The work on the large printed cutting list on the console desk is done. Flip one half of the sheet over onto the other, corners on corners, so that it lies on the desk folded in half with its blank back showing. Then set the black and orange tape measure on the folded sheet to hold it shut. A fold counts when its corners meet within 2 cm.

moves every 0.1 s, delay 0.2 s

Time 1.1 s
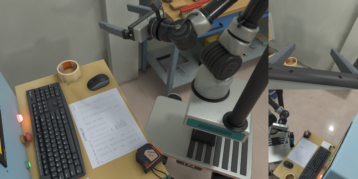C549 R482614438427518566567497574128e604560424

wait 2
R499500498501500500500
R499500495502499499500
R498500491504498498500
R497500488506498496500e495498492
R496501484508497495500e492497488
R495502480510497494500e489496486
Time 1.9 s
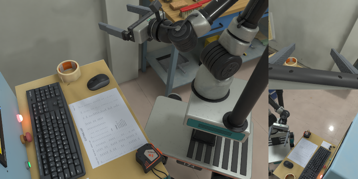C549 R482614437427518566566495575128e603560424

R495504477512496493500e487496486
R495506473513495492500e484496485
R494509469514494491500e482495484
R494511466515493490500e479495483
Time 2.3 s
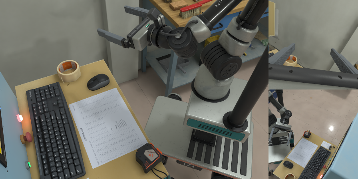C549 R480614431426515565563482576128e600558419

R494514463516493489500e476496483
R495517460516492488500e474497484
R496520458516491487500e472497485
R497523457516490486500e471498487
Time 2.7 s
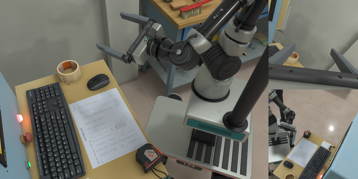C549 R478618420423513562554462575128e593557414

R499526455516490485500e469499489
R501528454516489485500e467500491
R504529453515488485500
R507528453514487484500
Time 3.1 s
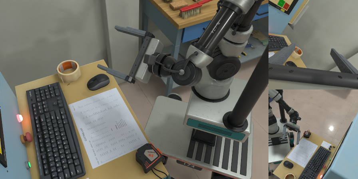C549 R477625405419514556539441571128e583556409

R510527453512487484500e465502501
R513524454511487484500e465503504
R515521455509486485500e464504509
R517516457508486486500e466505513
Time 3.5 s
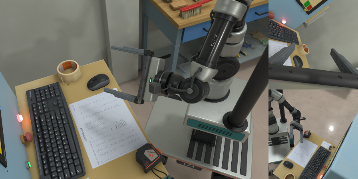C549 R479634389414520547516424563128e571556407

R520511458506485487500e468506516
R521505461505486488500e469507519
R522498464503486489500e471507523
R521499471499489488500e468510528
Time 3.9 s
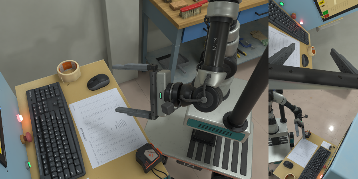C549 R485641374412531536493417555128e559558411

R518506481491494483500e463514536
R514513490484499479500e460518544
R511512494479502478500e462522549
R504509494477502480500e467525551
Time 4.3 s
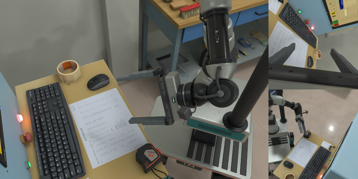C549 R492641364413544524473420553128e548561420

R497503491476502482500e473528551
R490498492476501485500e478529551
R487492492476501488500e484529549
R487487495477501491500e488528547
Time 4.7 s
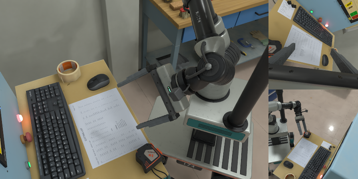C549 R494644361428568510458444571128e536569437

R487484497478502493500e493527543
R488482499480502494500e496526539
R488481501482502496500e499524535
R489481502484501497500e501522531
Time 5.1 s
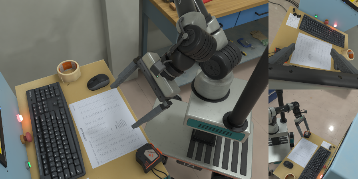C549 R490641359437577491453472584128e532579453

R490483503486501498500e502518526
R492485503489501498500
R494491504492502498500
R497497504495503497500
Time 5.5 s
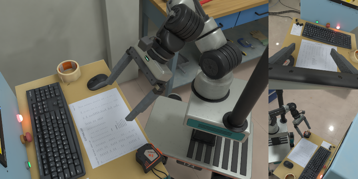C549 R486635360440577476454491588128e532586464

R499501504
hold
hold
hold
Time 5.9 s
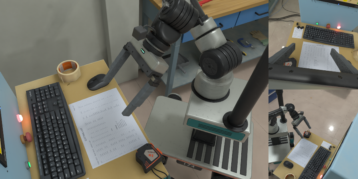C549 R485633361442577472456499590128e532589468

R500501500
R500504500e501505501
R500511500499500500500e501511501
R500520500e501519501
R500527500e500524501
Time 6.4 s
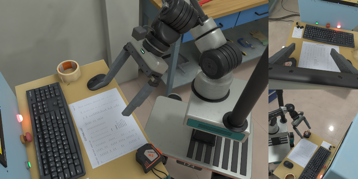C549 R485634361442577472456500590128e532589468

R500531500e499527500
R500529500e499527500
R501527500e500526500
R501525500e500525500
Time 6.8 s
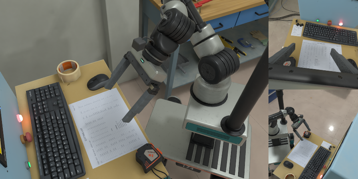C549 R485643361442576472457500590128e532597469

R500525500e500524499
R500524500e500524499
R500525500e500525499
R500525500e500526499
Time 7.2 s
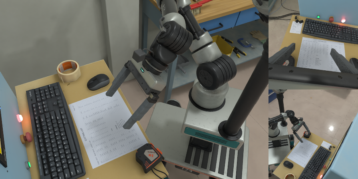C549 R485651361442576472457500590128e532605469

R500524500e500526499
R500519500e500525499
R500511500e500517498
hold
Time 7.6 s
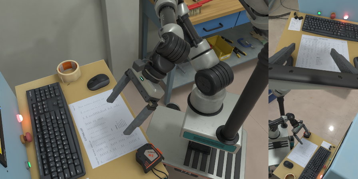C549 R485660361442576472457500590128e532614469

hold
hold
R493515493500500501477
R486529486499500502460
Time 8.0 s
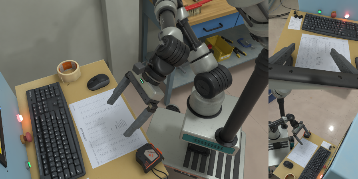C549 R485661361442577472457500590128e532618468

R481540481499500503467
R481543482498500503484
R486546485
R490547490e486503488
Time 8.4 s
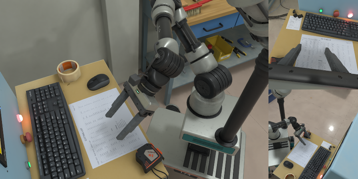C549 R480670357440575471457500590081e530618466

R495539494e488504491
R498527497e491504495
R500516499500500501500e495503498
R500510500e497502499
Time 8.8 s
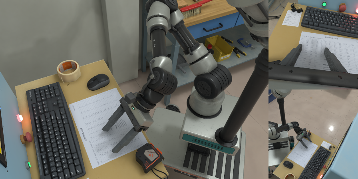C549 R477685354439574471457500590081e525618461

R500506500
hold
hold
R505504509501500498500
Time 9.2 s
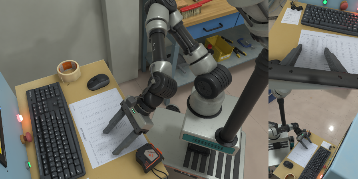C549 R477688353438573470457500590081e524618461

R510503517501500497500
R514503524502500496500
R515502524502500496500
R511498517502500497500
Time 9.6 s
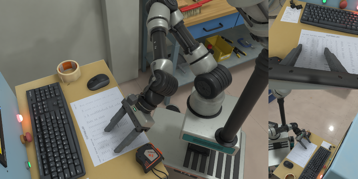C549 R479688356439574471457500590081e526619463

R508494509502500498500
R510492495502500499500
R515493486502500500500
R515500485
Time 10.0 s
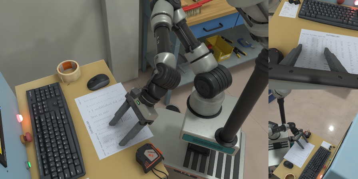C549 R482687361442576472456500590081e530620468

R511505490e494493487
R505508497
R502507500
R499505504
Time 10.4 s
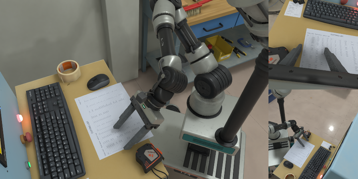C549 R487687357441576473456498590081e529616463

R497502507
R495501510
R494501512501500500500
R495498509
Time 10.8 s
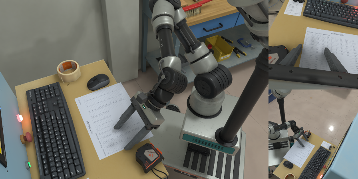C549 R487688358441576473456499590081e528617464

R496495506503500501497
R498489502506500503500
R500484500510500505500
R501480499515500507500
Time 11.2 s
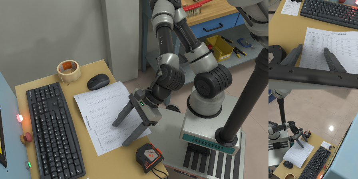C549 R485687361441577474456497590078e530619467

R501479499518500509500
R500479500520500510500
R499480501520500510503
R498482502520500510500
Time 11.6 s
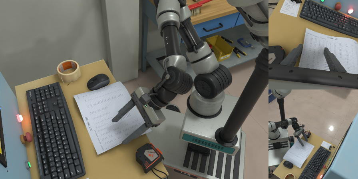C549 R485681361435575487457478588078e532610458

R498484503520500510500
R498486504521501510500
R498487505521500510500
R496487509518500509500
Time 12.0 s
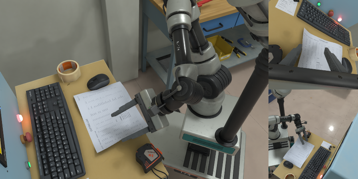C549 R485675362427568504461453579081e537599444

R494487514513500507500
R489486522
R486486528500500500500
R482489536494500497500
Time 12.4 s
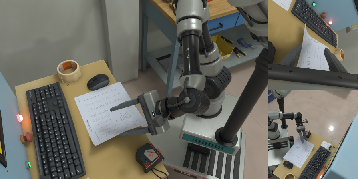C549 R483670365420558516467435568081e544593433

R479493542489500495500
R476500548486500493500
R475507552484501492500
R474514554482501492500e506565581
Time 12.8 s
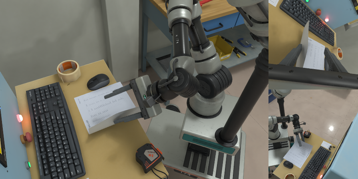C549 R477667377423562512464441572081e541600450

R475519552482501492475
R479525544481500492500
R484530533481500491460
R490533521482500491466
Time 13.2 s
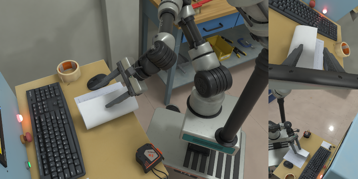C549 R469672395429571499460461583062e542621478

R494533512483500491500
R497524505488500494500
hold
hold
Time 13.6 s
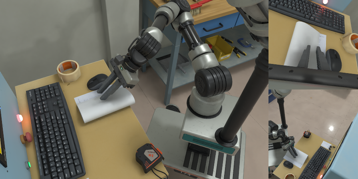C549 R465682402437576483457484589022e546640492

hold
hold
R496503508496500498492e504515507
R492507516493500497500e509527512
R490509520491500496500e511533514
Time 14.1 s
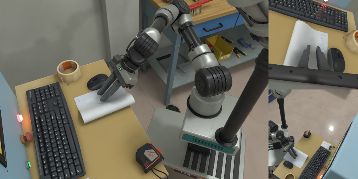C549 R465684402438576480456488589022e547645494

R492509517492500496500
R495507510492500496500
R498506504493500497500
R499504495494500498500
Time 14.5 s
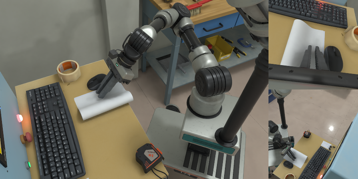C549 R462687407441576474456497590014e550654498

R500502487495500499514
R500502478496500500500
R501502473497501501525e484497494
R502502470498500502500
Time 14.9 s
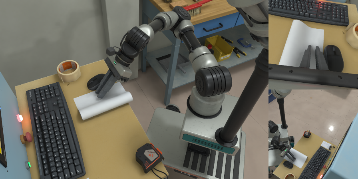C549 R462688407443576468456505590026e550658499

R502502472499500502526
R505502475
R506502480499500500520
R507502483500500500500
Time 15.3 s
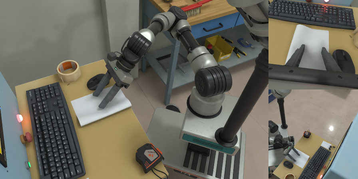C549 R462687398441573466456506590072e545656497

R506503486501500500511
R506503488502500500500
R505504490502500500500
R504503493502500500500
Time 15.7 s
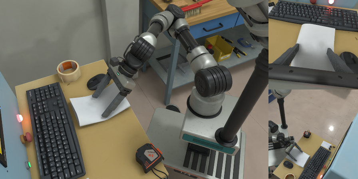C549 R464687393440573467456505590103e542652495

R501501496502500500500
R498491496504500502500e493489493
R493479495506500505500e492479488
R483470491507499509500e488477485
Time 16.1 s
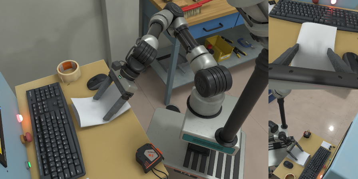C549 R465687390439573469456502590103e540649493

R473472488505499511500e486480484
R465484485501499512500e482493486
R463498484498499511500e480505489
R471513487495500506500e482517496
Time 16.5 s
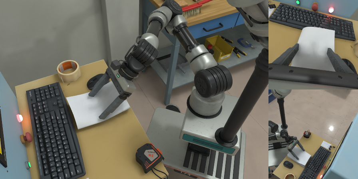C549 R460680388434570473456493590103e537643489

R483523490493500502500
R493526494493500499500
R499524496494500498500
R500516498
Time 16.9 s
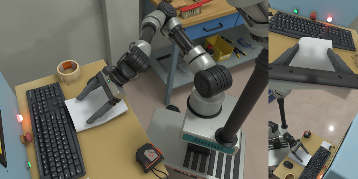C549 R450682383428563471457492590103e531646486

R501506500
R503491502502500500500e502494499
R508478504506500501500e504482496
R521469511509500499500
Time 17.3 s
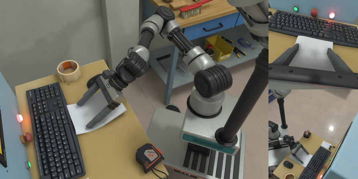C549 R449687382429562467456498590103e530651488

R536471519511500494500
R549482526510501489500e529473505
R555493529509501486500e531481508
R556503529508502485500e527490509
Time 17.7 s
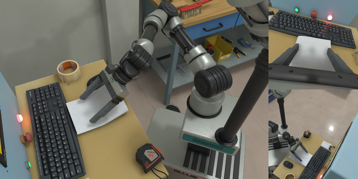C549 R455679385430566472456492590103e534643487

R551510526507502486500
R537519518503501488500
R522526511498500491500
R510528504495500493500
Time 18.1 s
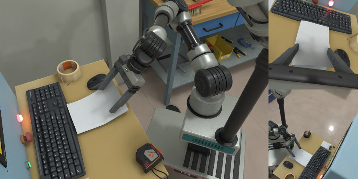C549 R473678395441578480457490589103e544638490

R504525501495500496500
R502516499
R501508499498500499500
hold
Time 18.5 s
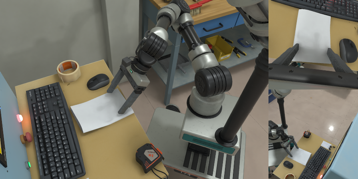C549 R479687397448582478456496590103e547644494

hold
hold
hold
hold
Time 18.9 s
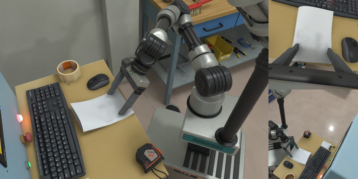C549 R479688397448582475456499590102e547646495

hold
R499486499503500501500
R500471495504500502497e494479489
R506460481504498503500
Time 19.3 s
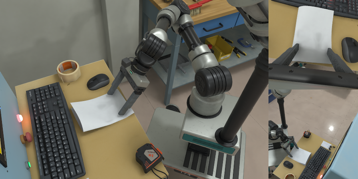C549 R479688397448582475456499590102e547646495

R516463466501497502500
R524471453500496501500
R528479447499496501500
R529486443498494501500
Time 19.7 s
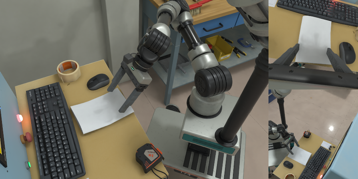C549 R481678392447582477455495589099e544638490

R530492442497492502500
R530496441496491502500
R530498441496491501500
R530499441496491501500
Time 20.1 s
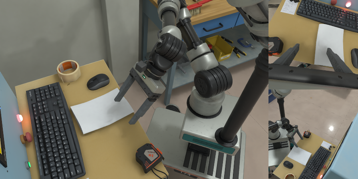C549 R490672373447581473450496586099e538626479

R530500441496492501500
R531501442497492501500
R529502445497493501500
R521501461498494501500
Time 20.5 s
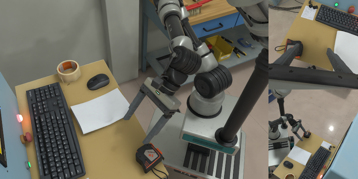C549 R501671353449578465441498581099e532616466

R511500479
hold
hold
R500500500
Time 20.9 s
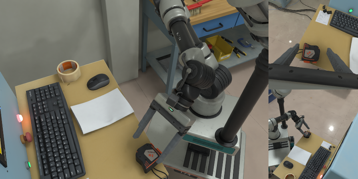C549 R508672339450577460436499577099e530609454

hold
R498510498500501500497e497500497
R494526494
R491538492
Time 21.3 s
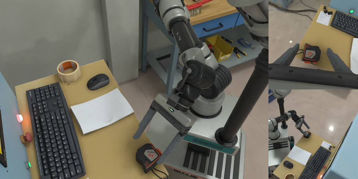C549 R508671338451577459436500577099e530609454

R491538493
R494529495
R497518498
R499510499
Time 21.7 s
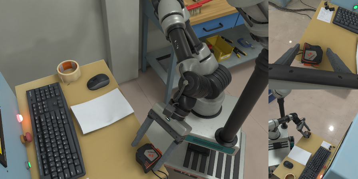C549 R506681336450577460437500577096e529607450

hold
hold
hold
R500500500500500500464
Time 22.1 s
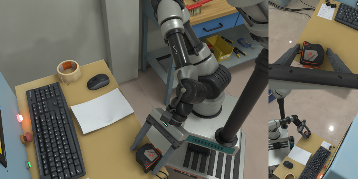C549 R505686336450577459437500577096e529607448

hold
hold
hold
hold
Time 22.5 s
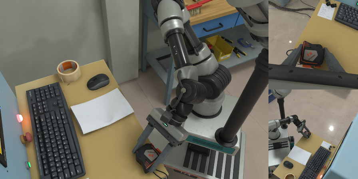C549 R505686336450577459437500577073e529607448

hold
R496481504
R491465511
R480460524
R471469536
R463481544
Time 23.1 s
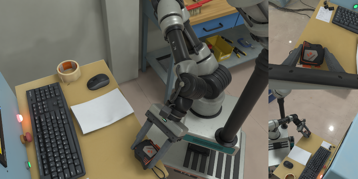C549 R504680338450577460436500577073e529608451

R461489547
R460494548
R459496548
R459498549e510538538
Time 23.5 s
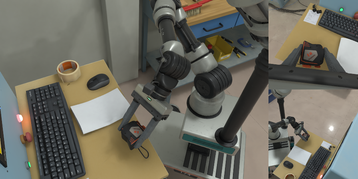C549 R492673352451577459436500577073e530619467

R459499549e510537534
R460502549e511536531
R460504549e512534528
R460507548e511532523
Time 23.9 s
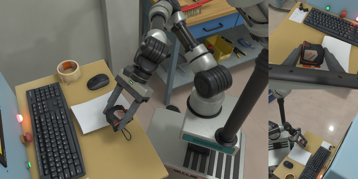C549 R478673368451577459436500577073e533632480

R462508545e509530519
R473506532e507520513
R487504517
hold
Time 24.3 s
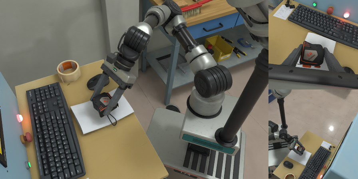C549 R465675384451577459436500577073e537643489

R500500501
hold
hold
R500511500
R500522500
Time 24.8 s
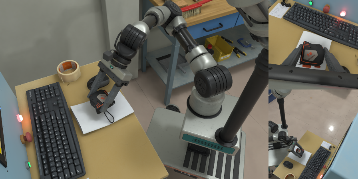C549 R462676387450577460437500577073e538646490

R500527501
R500522500499500500500
R501515500
R500510500500500500525
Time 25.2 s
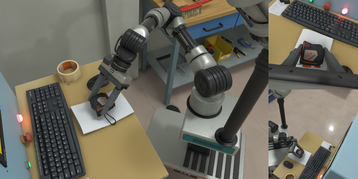C549 R462681387450577460437500577073e538648491

R500505501
hold
hold
R500501500
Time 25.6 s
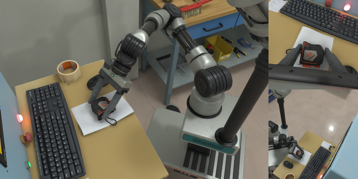C549 R462685387450577459437500577094e538649492

hold
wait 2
R505484503e503497501
R509468507e508491501
R513455511e512488502
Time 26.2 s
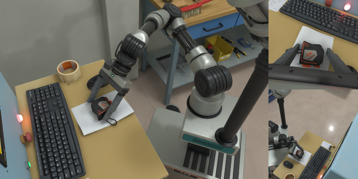C549 R462686387450577459436500577098e538650492

R515453512
R516453512
R516456512
R511469509
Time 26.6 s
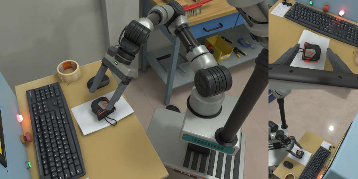C549 R467672391450577459437500577098e542646493

hold
hold
hold
hold
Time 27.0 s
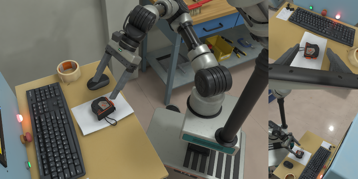C549 R470662393450577459437500577098e545642493

R500500500
hold
hold
hold
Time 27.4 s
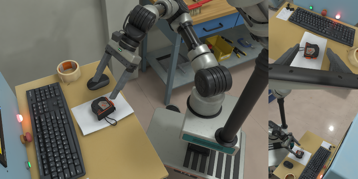C549 R470662393450577459436500577098e545642493

hold
hold
hold
hold
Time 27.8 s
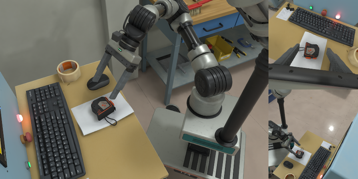C549 R470662393450577459437500577098e545642493

done
